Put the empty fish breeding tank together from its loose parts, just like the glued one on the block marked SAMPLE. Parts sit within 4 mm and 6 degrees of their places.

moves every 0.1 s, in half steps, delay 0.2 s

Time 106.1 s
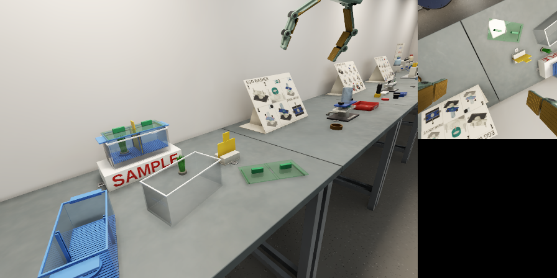C521 R589502436470592526405473488176e677348349

hold
R496500500500502500500
R487498500498504501500
R470498499495510503500
R455498500493514504500
R435496499489520505500
R418496496486528507500
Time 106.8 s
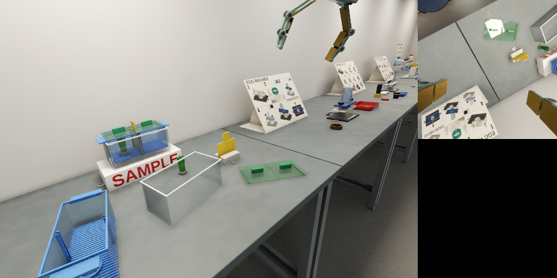C521 R584501436471592525404471494176e675349350

R401496493484532508500
R392498488484536508500
R387498484484538508500
R387496478484538508500
R387498473485538510500
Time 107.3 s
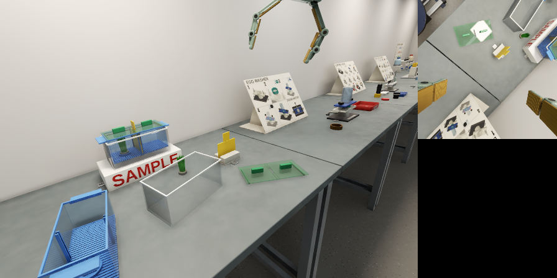C521 R560500434474594521409469527176e661352357

R388500468487538509500
R388502463487538509500
R391504460487540509500
R394504456488540508500
R394506452491540509500
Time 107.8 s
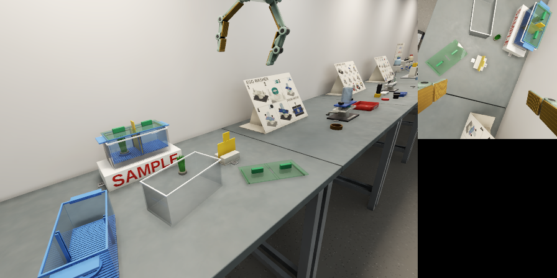C521 R529500426477596518428471563176e640359361

R397506448491540509500
R399506443491540509500
R401508439493540508500
R403510434493540508500
R407510432494540510500
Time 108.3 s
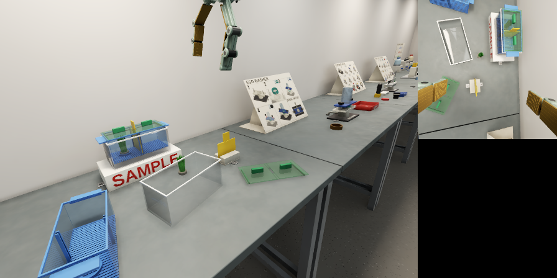C521 R501501412480596518460476588176e619368360

R409510429494540510500
R414510424495540509500
R415512421495542509500
R419512417496542511500
R421512416496540511500
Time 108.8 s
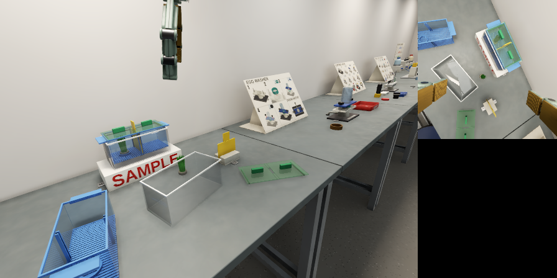C521 R476504393483597520499479598176e600379353

R427512411497540512500
R429514410499540512460
R434514406499540512460
R436516406497540512460
R444514403498542514460
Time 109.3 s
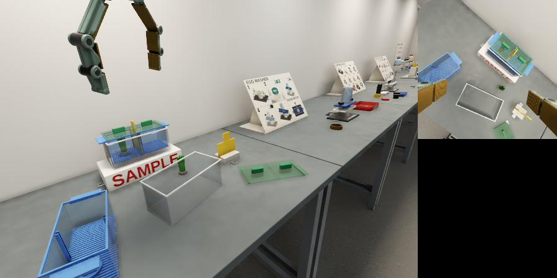C521 R456507369485596525540483590175e583391340

R445514402499540516466
R448516398499540516500
R454516398499540516500
R460524399499538516500
R465536406499536516500
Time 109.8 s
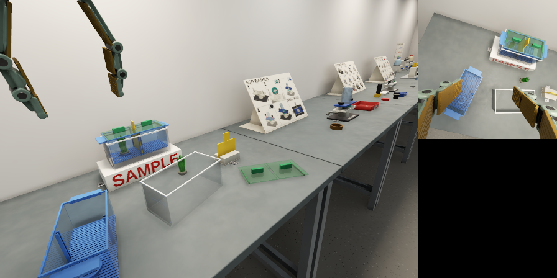C521 R441511342485594530574491567122e570404325

R475566430500526513500
R483600457500514509500
R493620481500506504500
R497628495
R502616499
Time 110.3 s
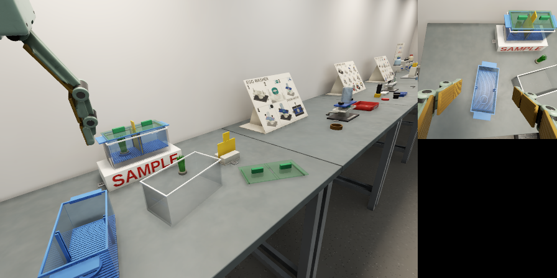C521 R434528323484593534589499545122e561418311

R501598502
R503572501
R501546502
R503522501
hold
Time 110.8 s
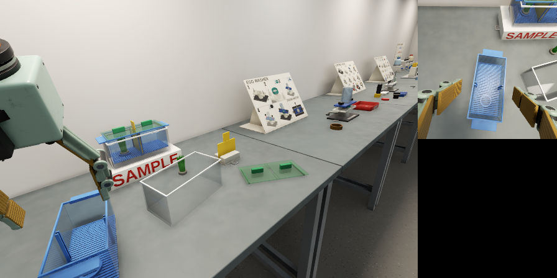C521 R434554323484592534589499545122e555428309

R501502502
hold
hold
R500506504
R499514512
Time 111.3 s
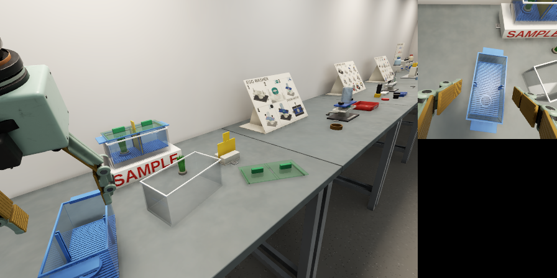C521 R434556323483593534589500545122e555429310

R498530519
R495542522
R493542521498500501500
R494532516
R497518508
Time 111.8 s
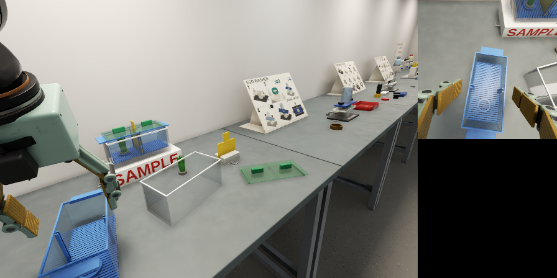C521 R433563327483593534589500545122e553432311

R498508501
hold
hold
R500500500500500500466
hold
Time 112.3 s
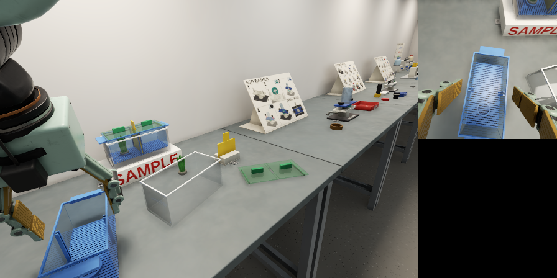C521 R433567328483593533589500545122e551434313

hold
hold
hold
hold
hold
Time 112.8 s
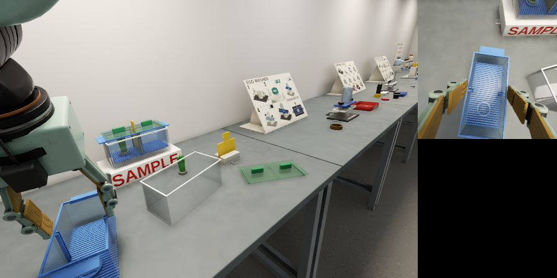C521 R433567328483593533589500545097e551434313

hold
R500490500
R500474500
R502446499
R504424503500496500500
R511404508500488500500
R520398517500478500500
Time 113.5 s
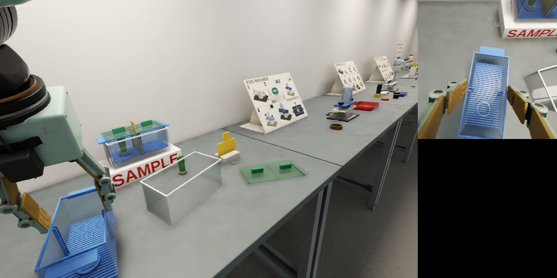C521 R433561328483593533589500546097e553431313

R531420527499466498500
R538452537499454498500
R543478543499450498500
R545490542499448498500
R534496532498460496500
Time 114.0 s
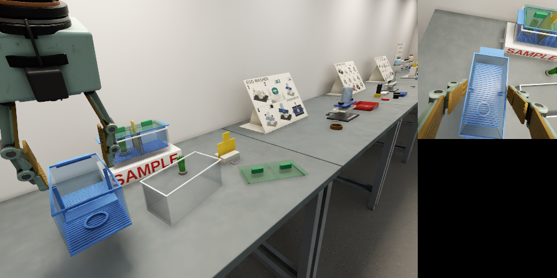C521 R439540334474592528574500568088e566410319

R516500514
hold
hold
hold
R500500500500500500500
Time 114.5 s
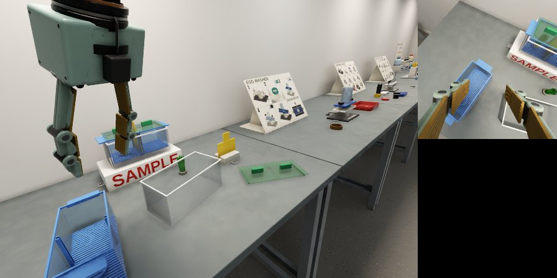C521 R446539340468593519552500585088e575400327

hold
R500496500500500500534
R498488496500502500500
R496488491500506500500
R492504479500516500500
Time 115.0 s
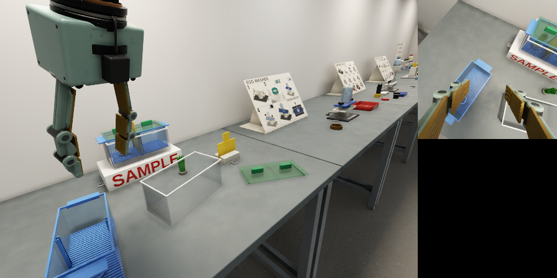C521 R446538340468593520552500585088e574400327

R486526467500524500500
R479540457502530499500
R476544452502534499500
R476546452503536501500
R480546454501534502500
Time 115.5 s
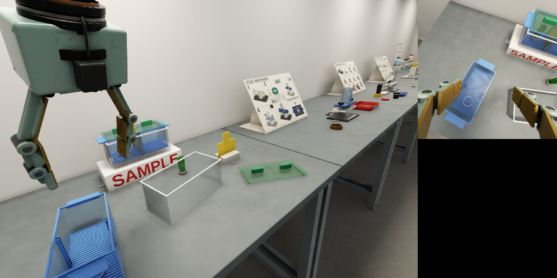C521 R443541334472593524566500575122e570406321

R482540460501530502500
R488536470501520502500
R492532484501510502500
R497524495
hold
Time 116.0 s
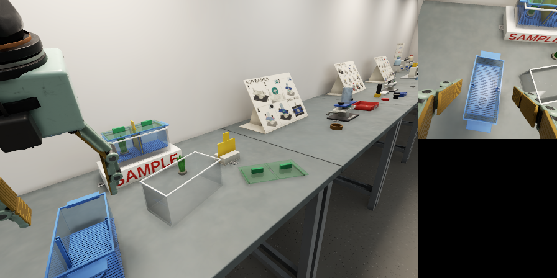C521 R438553322481593532585499553122e559422311

R502502499
hold
R500500500500500500500
hold
R500500500
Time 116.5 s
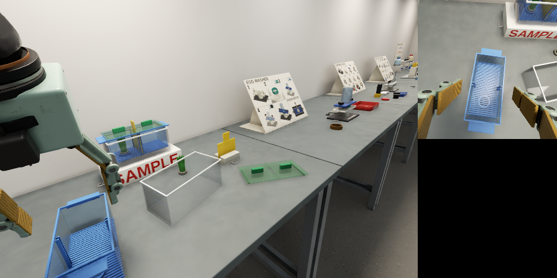C521 R437556322481593532585500552122e558424310

R499504503
R496514506
R494528510
R491542513
R490544516
R491536513
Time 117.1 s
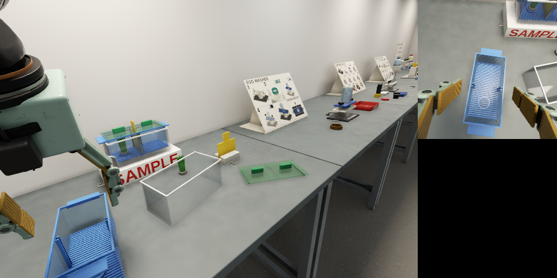C521 R437559323481593532586500552122e557426310

R495524509
R497512504
hold
hold
R500500500500500500466
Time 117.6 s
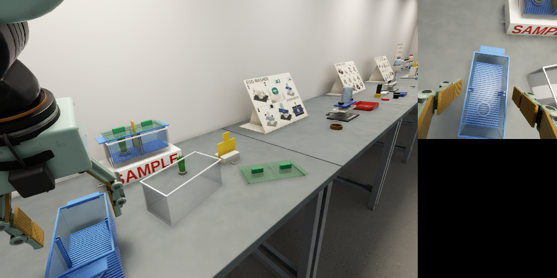C521 R435567326481593532586500552122e553431312

hold
hold
hold
hold
hold
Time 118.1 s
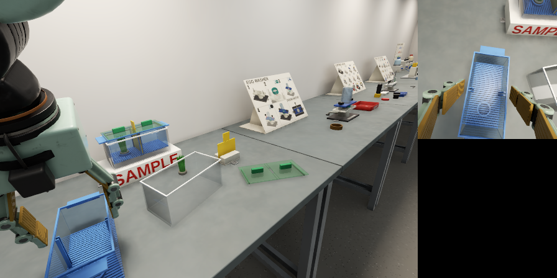C521 R435567326481593532586500552104e553431312

hold
hold
R500488500
R500474500
R503448501
R504430503500498500500
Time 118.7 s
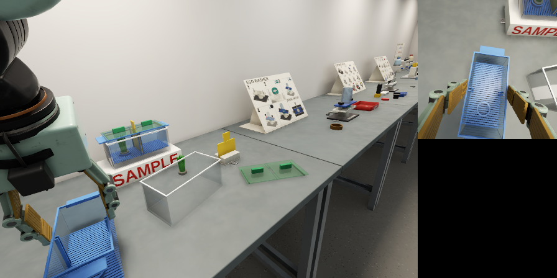C521 R435566326481593532586500552097e554431312

R510408511500490500500
R515400517500480500500
R529418528499466498500
R538448537499456498500
R542474544499452498500
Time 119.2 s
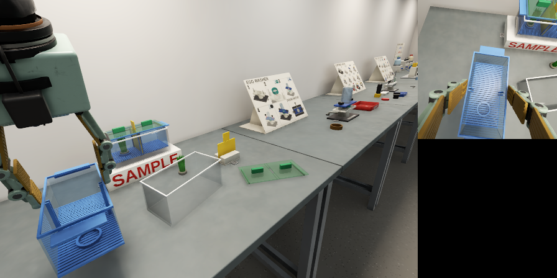C521 R437544328476592530579500561097e562417314

R543484543499450498500
R542492544498450496500
R541494542498452496500
R538494541498456496500
R535494536498460496500
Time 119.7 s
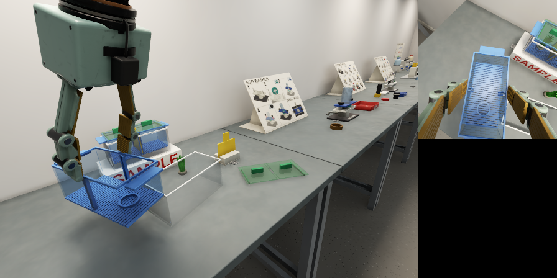C521 R449539340465592516542500591097e576398326

R532494533498462496500
R531496532499464498500
R531494532499464498500
R531494532499462498500
R532496533501462497500
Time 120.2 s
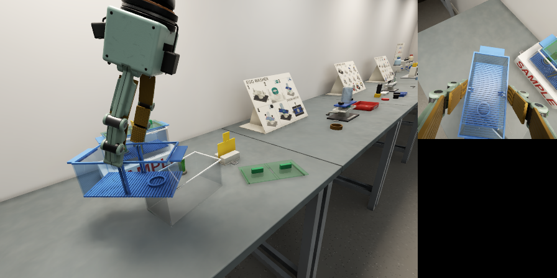C521 R458538349462592502505500600097e584390338

R531498532499462498500
R534494532499460498500
R536494538499456498500
R539494539499454498500
R541496542499450498500
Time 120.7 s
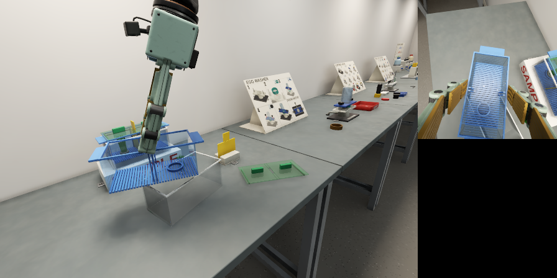C521 R467536358464593489468499595097e589386349

R541496542499452498500
R539496539498454496500
R533502531499462498500
R523514524501470497500
R517524516501482497500
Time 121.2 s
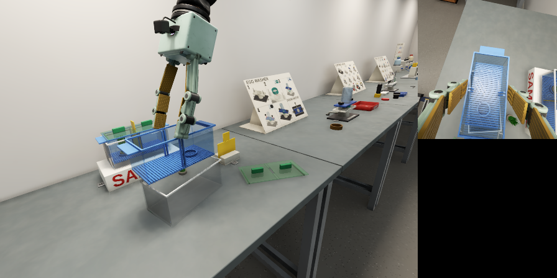C521 R478535369472593474431499572097e592387361

R508526507499492498500
R503520501500498500500
R500508500
hold
hold
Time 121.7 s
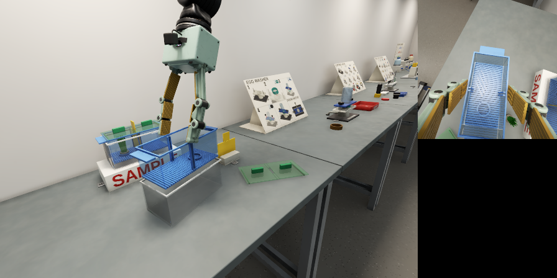C521 R480541371476593471423500564097e590390366

hold
R500510500
R500524500
R500542500
R502554499
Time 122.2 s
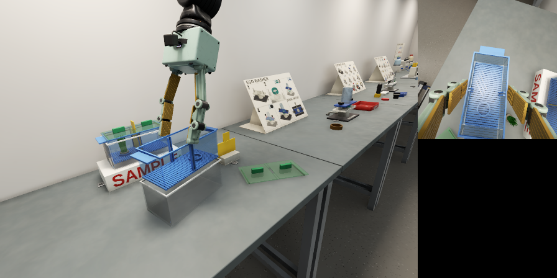C521 R480542372476593471423500564097e589391366

R500564500
R500562500
R501548502
R503532501
R500520500
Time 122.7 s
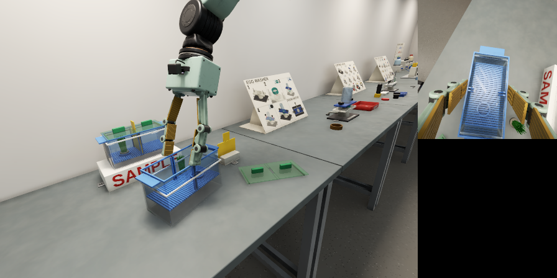C521 R480557371476593471423500563097e583397368

R500514500
hold
hold
hold
hold
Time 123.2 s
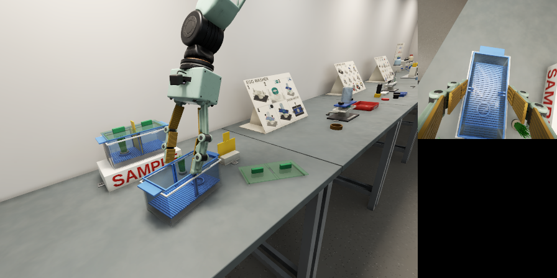C521 R480562371476593471423500564097e580400369

R502500499500498500517
hold
R500500500500500500500
hold
R500500500
R504490503
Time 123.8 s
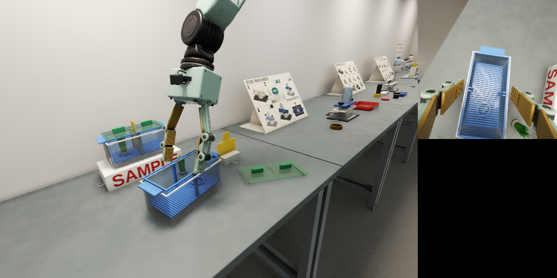C521 R481562371476593471422500563114e580400369

R506476508500502500460
R509460518500506500460
R510456524500514500460
R502470528500530500500
R494492529499544498500
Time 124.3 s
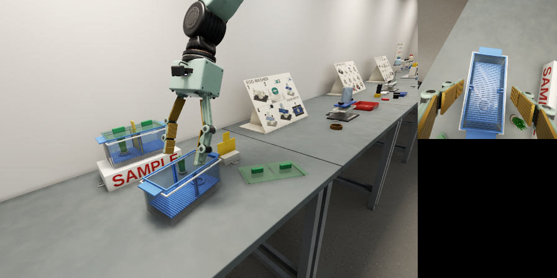C521 R482556374475593472425499566114e583397369

R492502533501550497460
R493502535502552499460
R493500535503556501470
R493502535502556499500
R493500530502550499500
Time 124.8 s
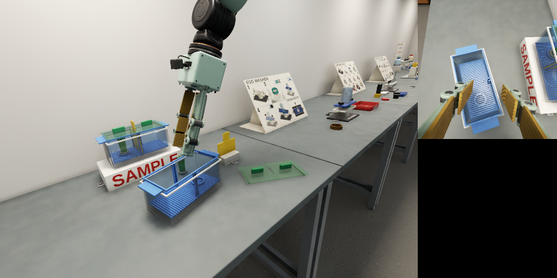C521 R481553383466593484459501591064e588392368

R493500530504546498500
R494502528504544500500
R494500523503540501500
R495500522503538501500
R494500523504536498500
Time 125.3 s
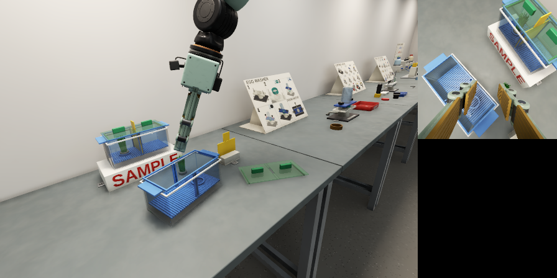C521 R479554391463593500504501600053e589391365

R494500523504536498500
R496502524502538499500
R496502524502538499500
R494502525504538498500
R494508523504538498500
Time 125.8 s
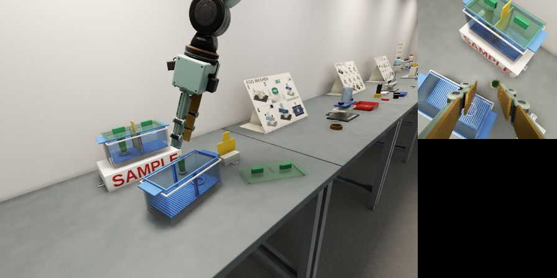C521 R478554397466593512538502593053e587392363

R496528520502532499500
R496546515503524501500
R498546510503514501500
R501534502
R500516500
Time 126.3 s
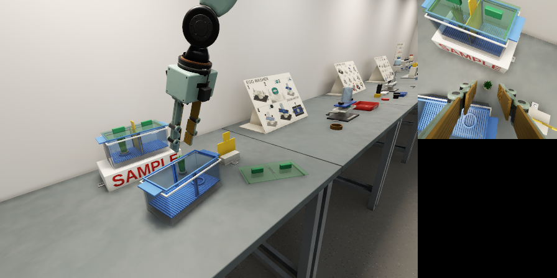C521 R476561402472594521562501578053e581397362

hold
hold
hold
R497510504
R494522505
R489538510
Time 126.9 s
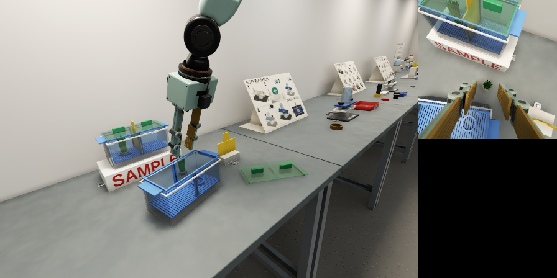C521 R476564402472593522563500578053e579400362

R487544511
R487538511
R493528508
R495512504
hold
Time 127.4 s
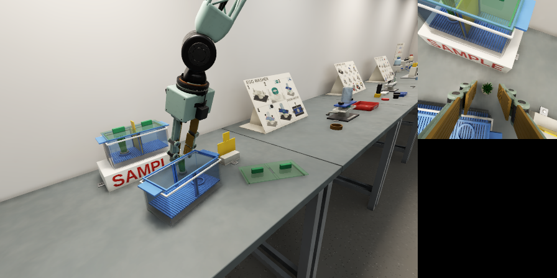C521 R474573405472593522563500578053e573407364

hold
R502498499500500500465
hold
R500500500
hold
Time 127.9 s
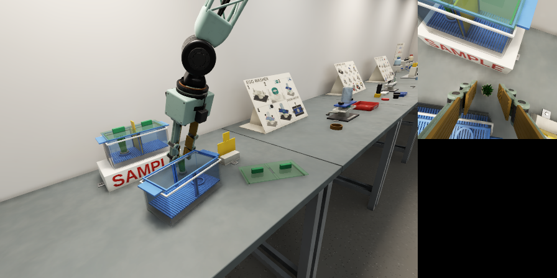C521 R473575405472593522563500578053e573408365

hold
hold
hold
hold
R500500500500500500492
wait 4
R500488500
R500472500
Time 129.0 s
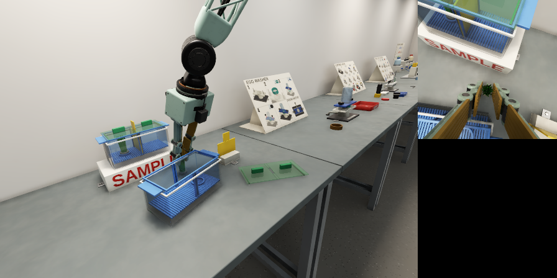C521 R473575405472593522563500578025e573408365

R502446499
R503426496
R508406489499504498500
R512400479499508498500
R524408462501512497500
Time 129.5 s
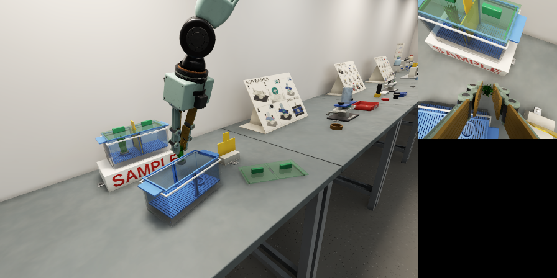C521 R474562405471593523563501578025e577401363

R534424443501518497500
R544452427501524497500
R552480419501526497500
R544502427499524498500
R536514442498518496500
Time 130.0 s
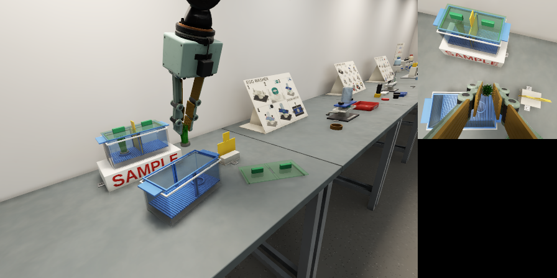C521 R482542391475593527574501567025e590387352

R521522465498510496500
R508526485498504496500
R503518496
hold
hold
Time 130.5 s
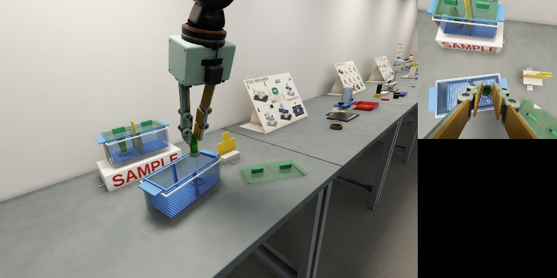C521 R489546380479593530581500558025e591385344

hold
hold
hold
R497508499
R497518499497500499500
R500536500
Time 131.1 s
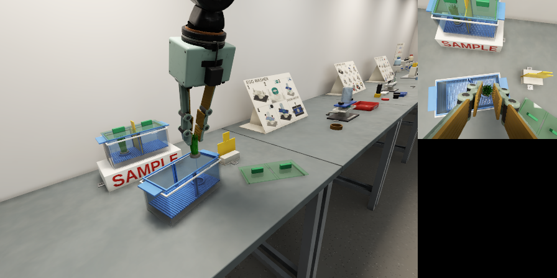C521 R489546380479593529581500558025e590385344

R501550502
R500558500
R500558500
R500552500
R500544500
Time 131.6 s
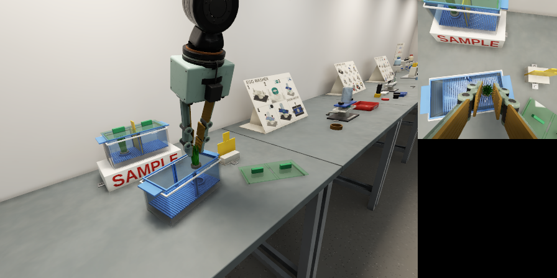C521 R489557380480594528581500558025e585390346

R502532499
R500522500
R500514500
R500512500
hold
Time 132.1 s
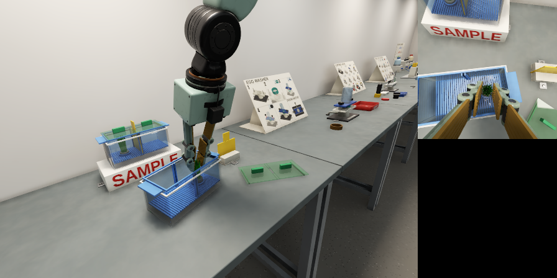C521 R489568380479594528581500558025e579396346

hold
R500504500500502500510
hold
hold
hold
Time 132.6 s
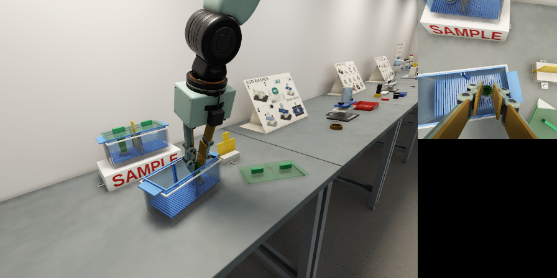C521 R489569380479594528582501558025e578397346

R502492499
R505482496
R510464488
R514442482
R517434489500490500491
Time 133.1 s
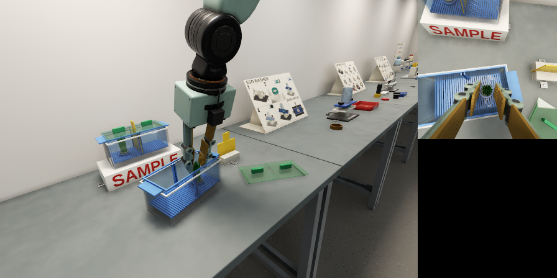C521 R489568380479594528582500558036e579396346

R523444511499476498500
R527466532499466498500
R525482541499464498500
R521494543499464498500
R518496540499466498500
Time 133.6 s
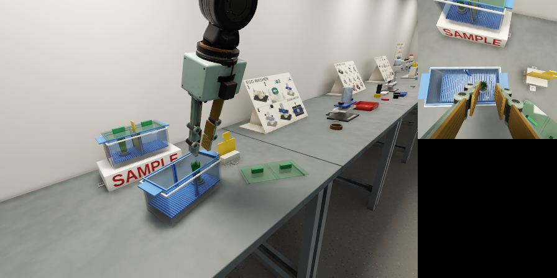C521 R494554381475594525572500570036e591385347

R517496534500470500500
R516496532500474500500
R515498531500474500500
R515496531500474500500
R514496529500476500500
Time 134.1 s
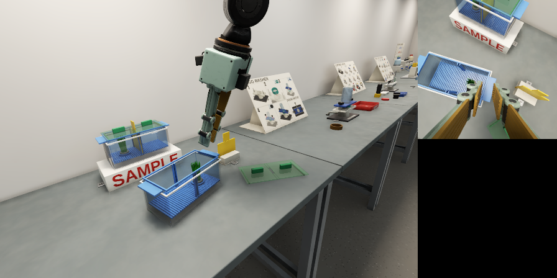C521 R499552391469594517548500588026e597382357

R514496529499476498500
R514496529499476498500
R514496529500476500500
R514496529500472500500
R516496532500470500500
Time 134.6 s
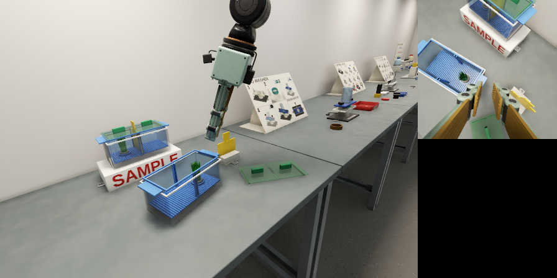C521 R503551399467594509526500597026e601380365

R517496534500472500500
R518496536500470500500
R520496541500462500500
R524494548498456501500
R527494556498452501500
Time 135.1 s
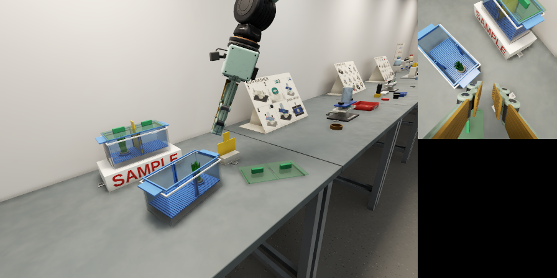C521 R508550407465594501500499600026e605380374

R529494559499450498500
R528494557499452498500
R527496551500456500500
R522506540500464500500
R515516531500474500500
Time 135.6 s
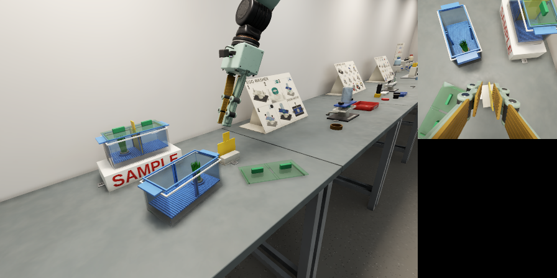C521 R515548422469594485457500590026e609384388

R507526519500486500500
R504524507502494499500
R501516502
hold
hold
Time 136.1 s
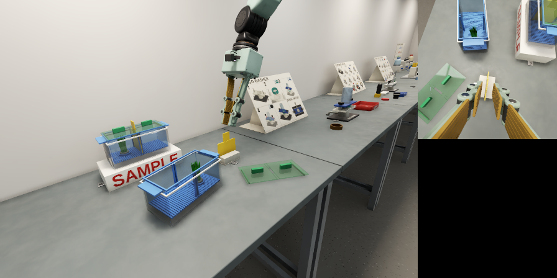C521 R519552429472594478438500579026e608389397

hold
R496510497
R495524494
R488540490
R486546489
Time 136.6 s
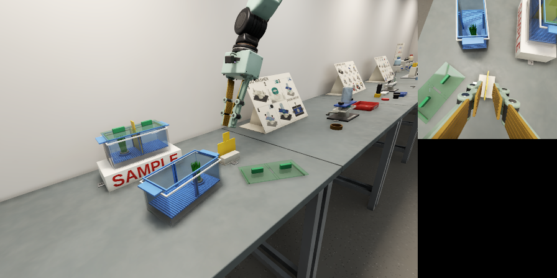C521 R518554429472594479438499579027e607390397

R487540491
R491528491498502501500
R497512495
hold
hold
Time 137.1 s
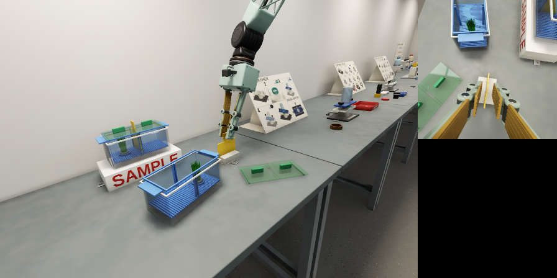C521 R515564426473594479439500579026e601395399

R500500500500500500474
hold
hold
hold
hold
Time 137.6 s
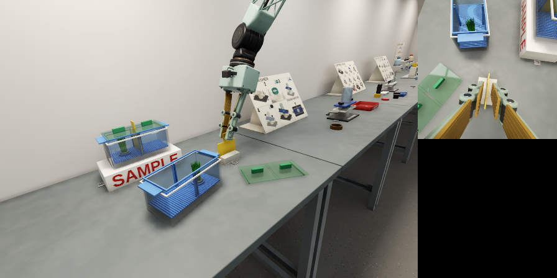C521 R515564426472594478439500579013e601396399

hold
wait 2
R500488500
R500470500
R500444500
R499422498
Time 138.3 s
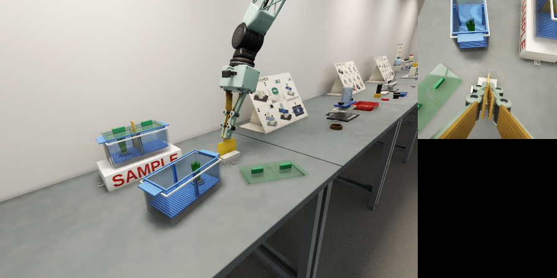C521 R515564426472594478439500579002e601395399

R492400488499506498500
R483392475499516498500
R469416455500532496500
R458448438500544496500
R453478432500548496500
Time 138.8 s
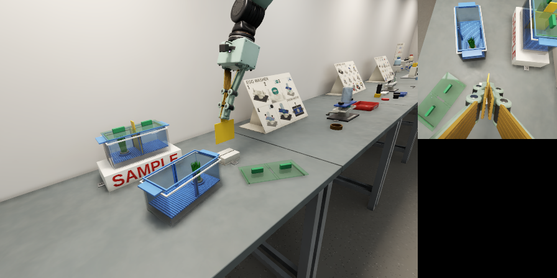C521 R514542424471594480444500583001e610384390

R456488433501546497500
R458496438500544500500
R462496441499540498500
R464494444499538498500
R465494446501538497500
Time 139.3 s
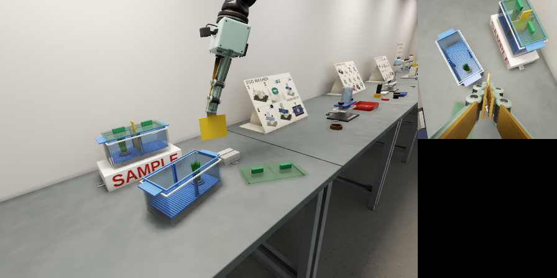C521 R502534407469595494483501599001e609377372

R465496446501538497500
R465494446500538500500
R465496446499538498500
R465496446499538498500
R462496445501538497500
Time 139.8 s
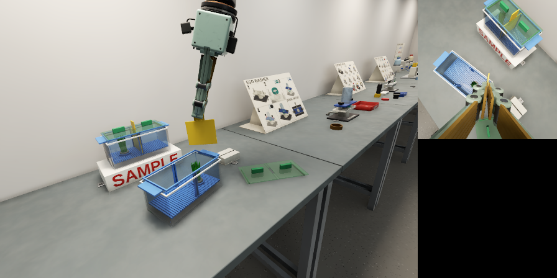C521 R492533392471596505520501598001e604377360

R463496442501540497500
R464498444502540499500
R468508453502534499500
R476516465500524500500
R489524481498514501500
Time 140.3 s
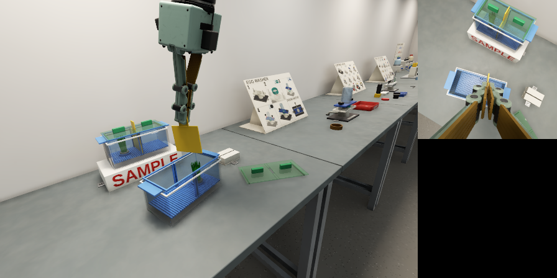C521 R483532377478596515554500584001e596381348

R496526493
hold
hold
hold
R500502500
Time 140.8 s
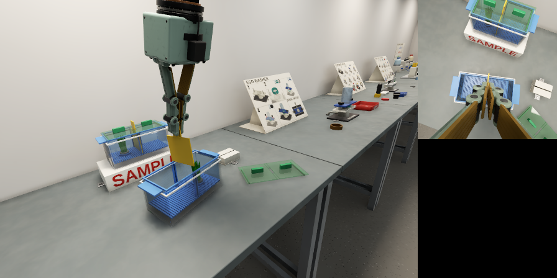C521 R479537372480596517564500577001e591385344

hold
hold
R500504500
R500512500
R498514501501500497500
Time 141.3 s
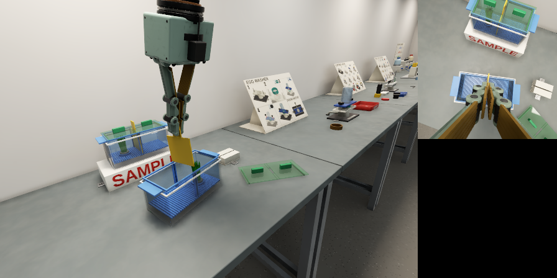C521 R479537372480596517564500577001e591385344

R497510504
R498508501503500501500
R502506499503500505500
R506508495506500508500
R508512494507500510500
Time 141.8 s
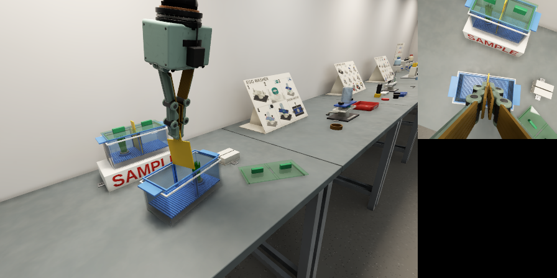C521 R479540372481596518564499577001e589387344

R507518492506500508500
R505520496504500505500
R502530499
R502544499
R500554500
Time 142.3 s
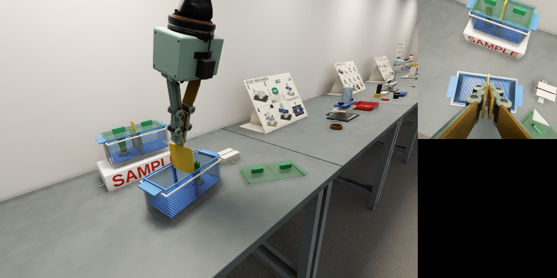C521 R481543371474594522564499577001e590385342

R499552498
R499544498
R500532500
R500520500
R502512499
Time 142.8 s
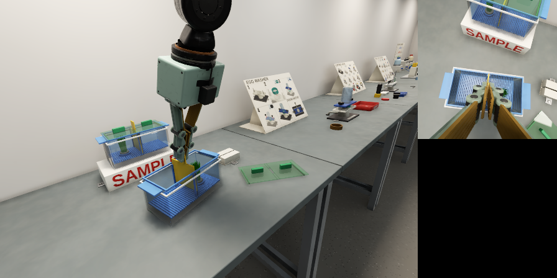C521 R481556371474594523564499577001e583391342

R500508500
hold
R500504500
hold
R500500500
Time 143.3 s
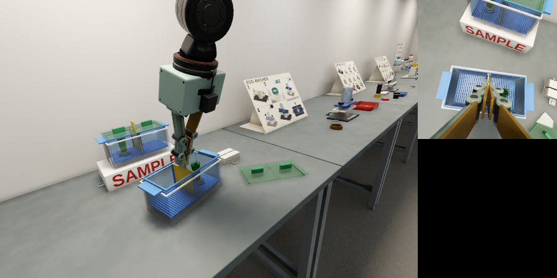C521 R481559371474594523564499577001e582393343

hold
hold
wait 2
R500500500500500500511
hold
hold
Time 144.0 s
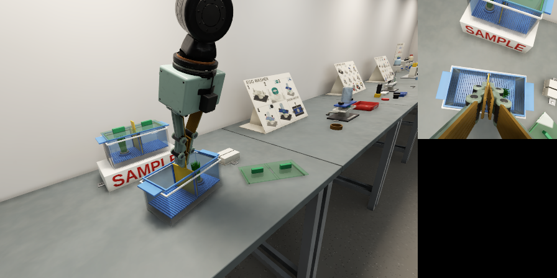C521 R481559371474594523564499577001e582393343

hold
R502496499
R505486496
R512468492
R521444488500502500500
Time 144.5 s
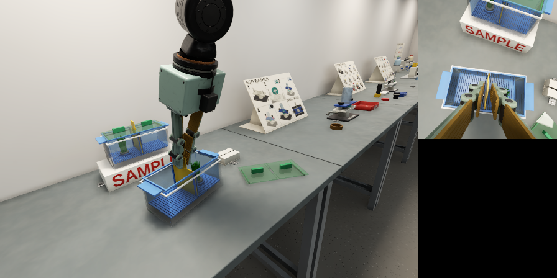C521 R481559371474594523564499577017e582393342

R539442494500508500540
R563470511499520498540
R583504528499532498540
R592520537499536498540
R597522539499538498527
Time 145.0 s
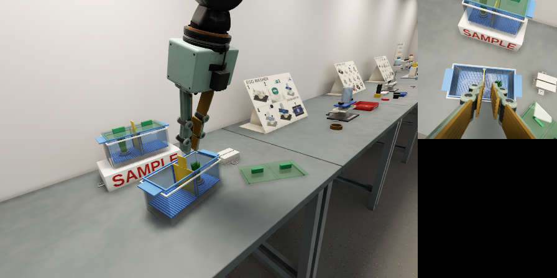C521 R490548370475594524569500572022e592384341

R597524544498540496500
R596524542498540496500
R598524541500538496500
R595528540500538496500
R591532540500538496500
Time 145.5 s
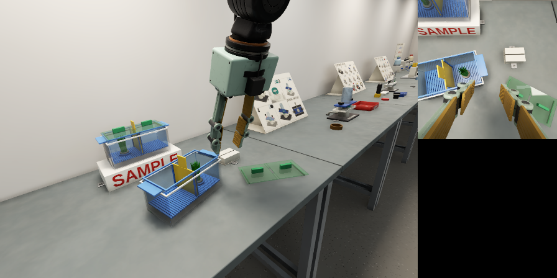C521 R515554380483594530590502544063e598379345

R578542533500532496500
R553558523500522496500
R528562511500512496500
R512550505
R505528502501502497500
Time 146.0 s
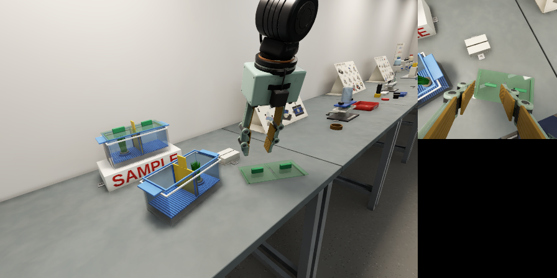C521 R537564389493595532599502517063e597380351

R500510500
hold
hold
hold
R499512503
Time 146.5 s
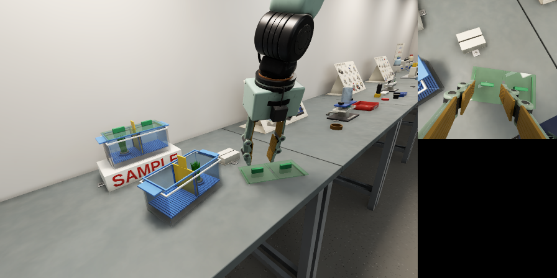C521 R538571390495595532599500515063e592385352

R499522507
R497538512
R498544514
R498538514
R500526509
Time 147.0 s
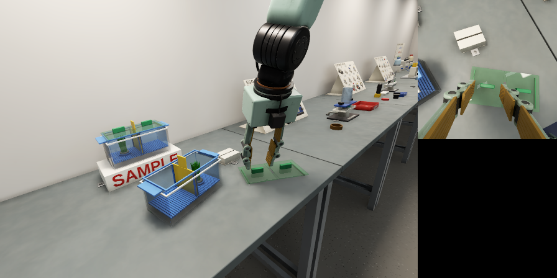C521 R538577391496595532599499515063e588388353

R500512504
hold
hold
R499498498501500502468
hold
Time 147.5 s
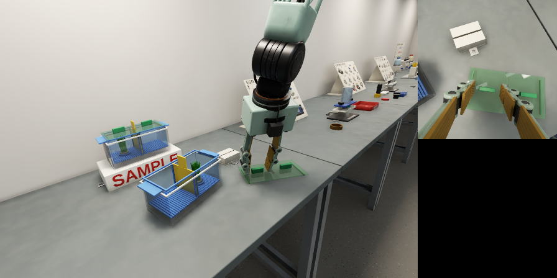C521 R537582393496595532599500515063e584393356

R500500500500500500500
hold
hold
hold
hold
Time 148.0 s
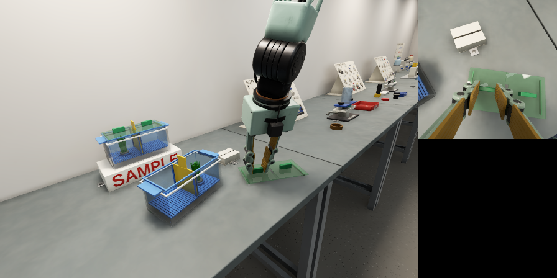C521 R537582393495595532599500515039e584393356

hold
R500488500
R500474500
R499450498
R495428498
R490410494499496498500
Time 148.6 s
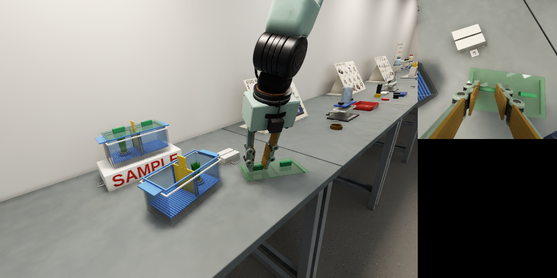C521 R537578393495594532599500515039e586391355

R479402488499492498500
R462406481501488497500
R447416475502484499500
R432434466500480500500
R420452459500474500500
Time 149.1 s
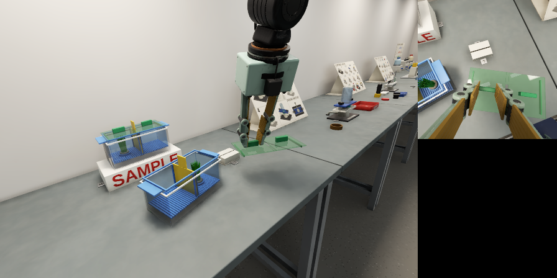C521 R531554390493595532598500522039e601377350

R409472455500470500500
R404486454501468502500
R403492452499468503500
R403492452499468503500
R403492452498468505500
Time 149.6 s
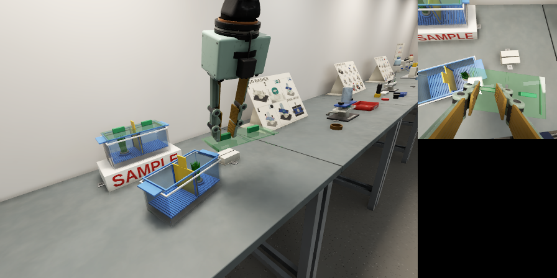C521 R508545379487595530589498546039e600377343

R406494453498468505500
R408494454500468504500
R412496456499470503500
R427506465497476504500
R445516474498482505500
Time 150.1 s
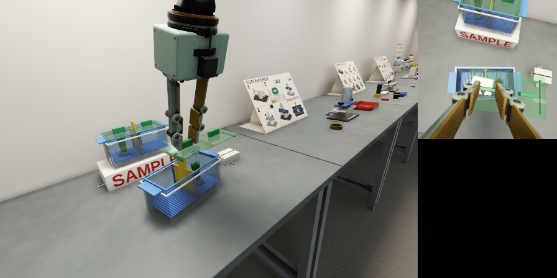C521 R483543365480595524572498569039e591384338

R469524486500488504500
R488524495
R500516500
R503504501499500503500
R500498500
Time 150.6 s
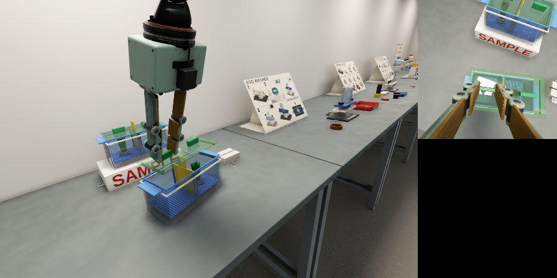C521 R473547361476595521564499577039e583391337

hold
hold
hold
R501506502
R501514502
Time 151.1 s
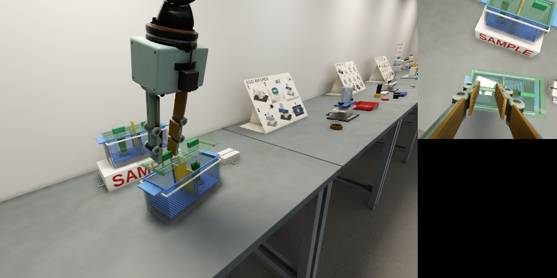C521 R473547361475595521564500577039e584391337

R498528501
R500538500
R500538500
R502530499
R500518500
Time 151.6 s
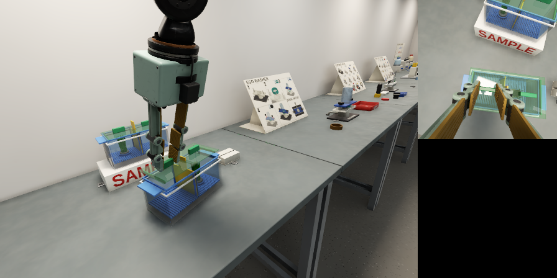C521 R473554361475595521564500577039e581393337

R500512500
hold
hold
hold
hold
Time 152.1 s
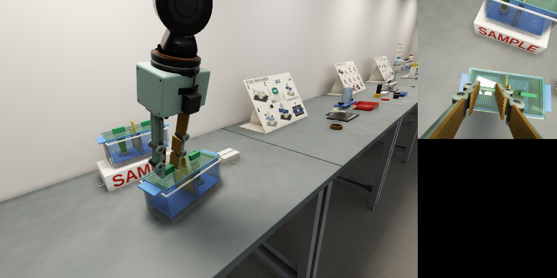C521 R473558361475595521564500577039e579395338

R500500500500500500510
hold
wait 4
R500498500
R502490499
R505480496
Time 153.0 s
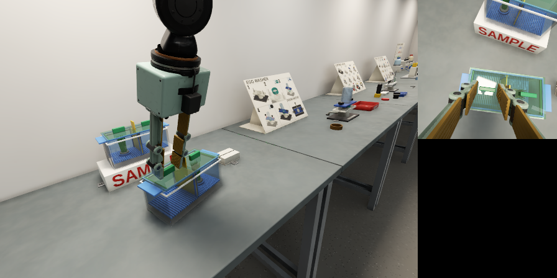C521 R473558361475595521564500577049e579395338

R511462490
R515444486500500500521
R518426487
R518418487
R516422488
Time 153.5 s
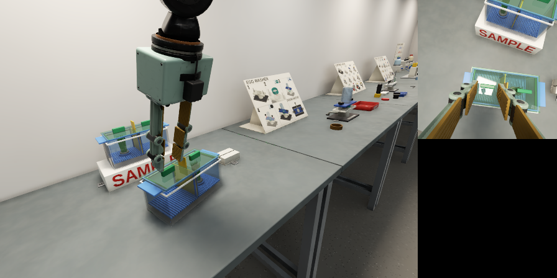C521 R475550359474594521564500577049e584390336

R513434489
R507454492
R505472496
R501486497
hold
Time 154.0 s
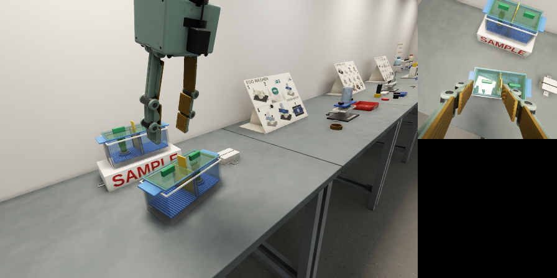C521 R479531356474594521564500577070e595380334

hold
hold
hold
hold
hold
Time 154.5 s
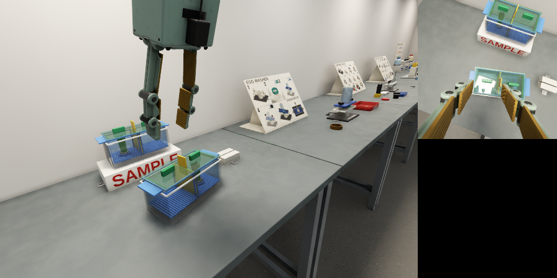C521 R479530356475595521564500577070e596380334

hold
hold
hold
hold
hold
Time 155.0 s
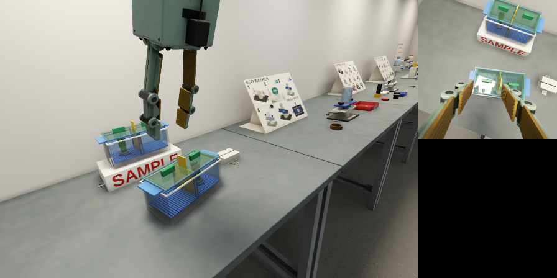C521 R479530355475595521564500577070e596380334

done
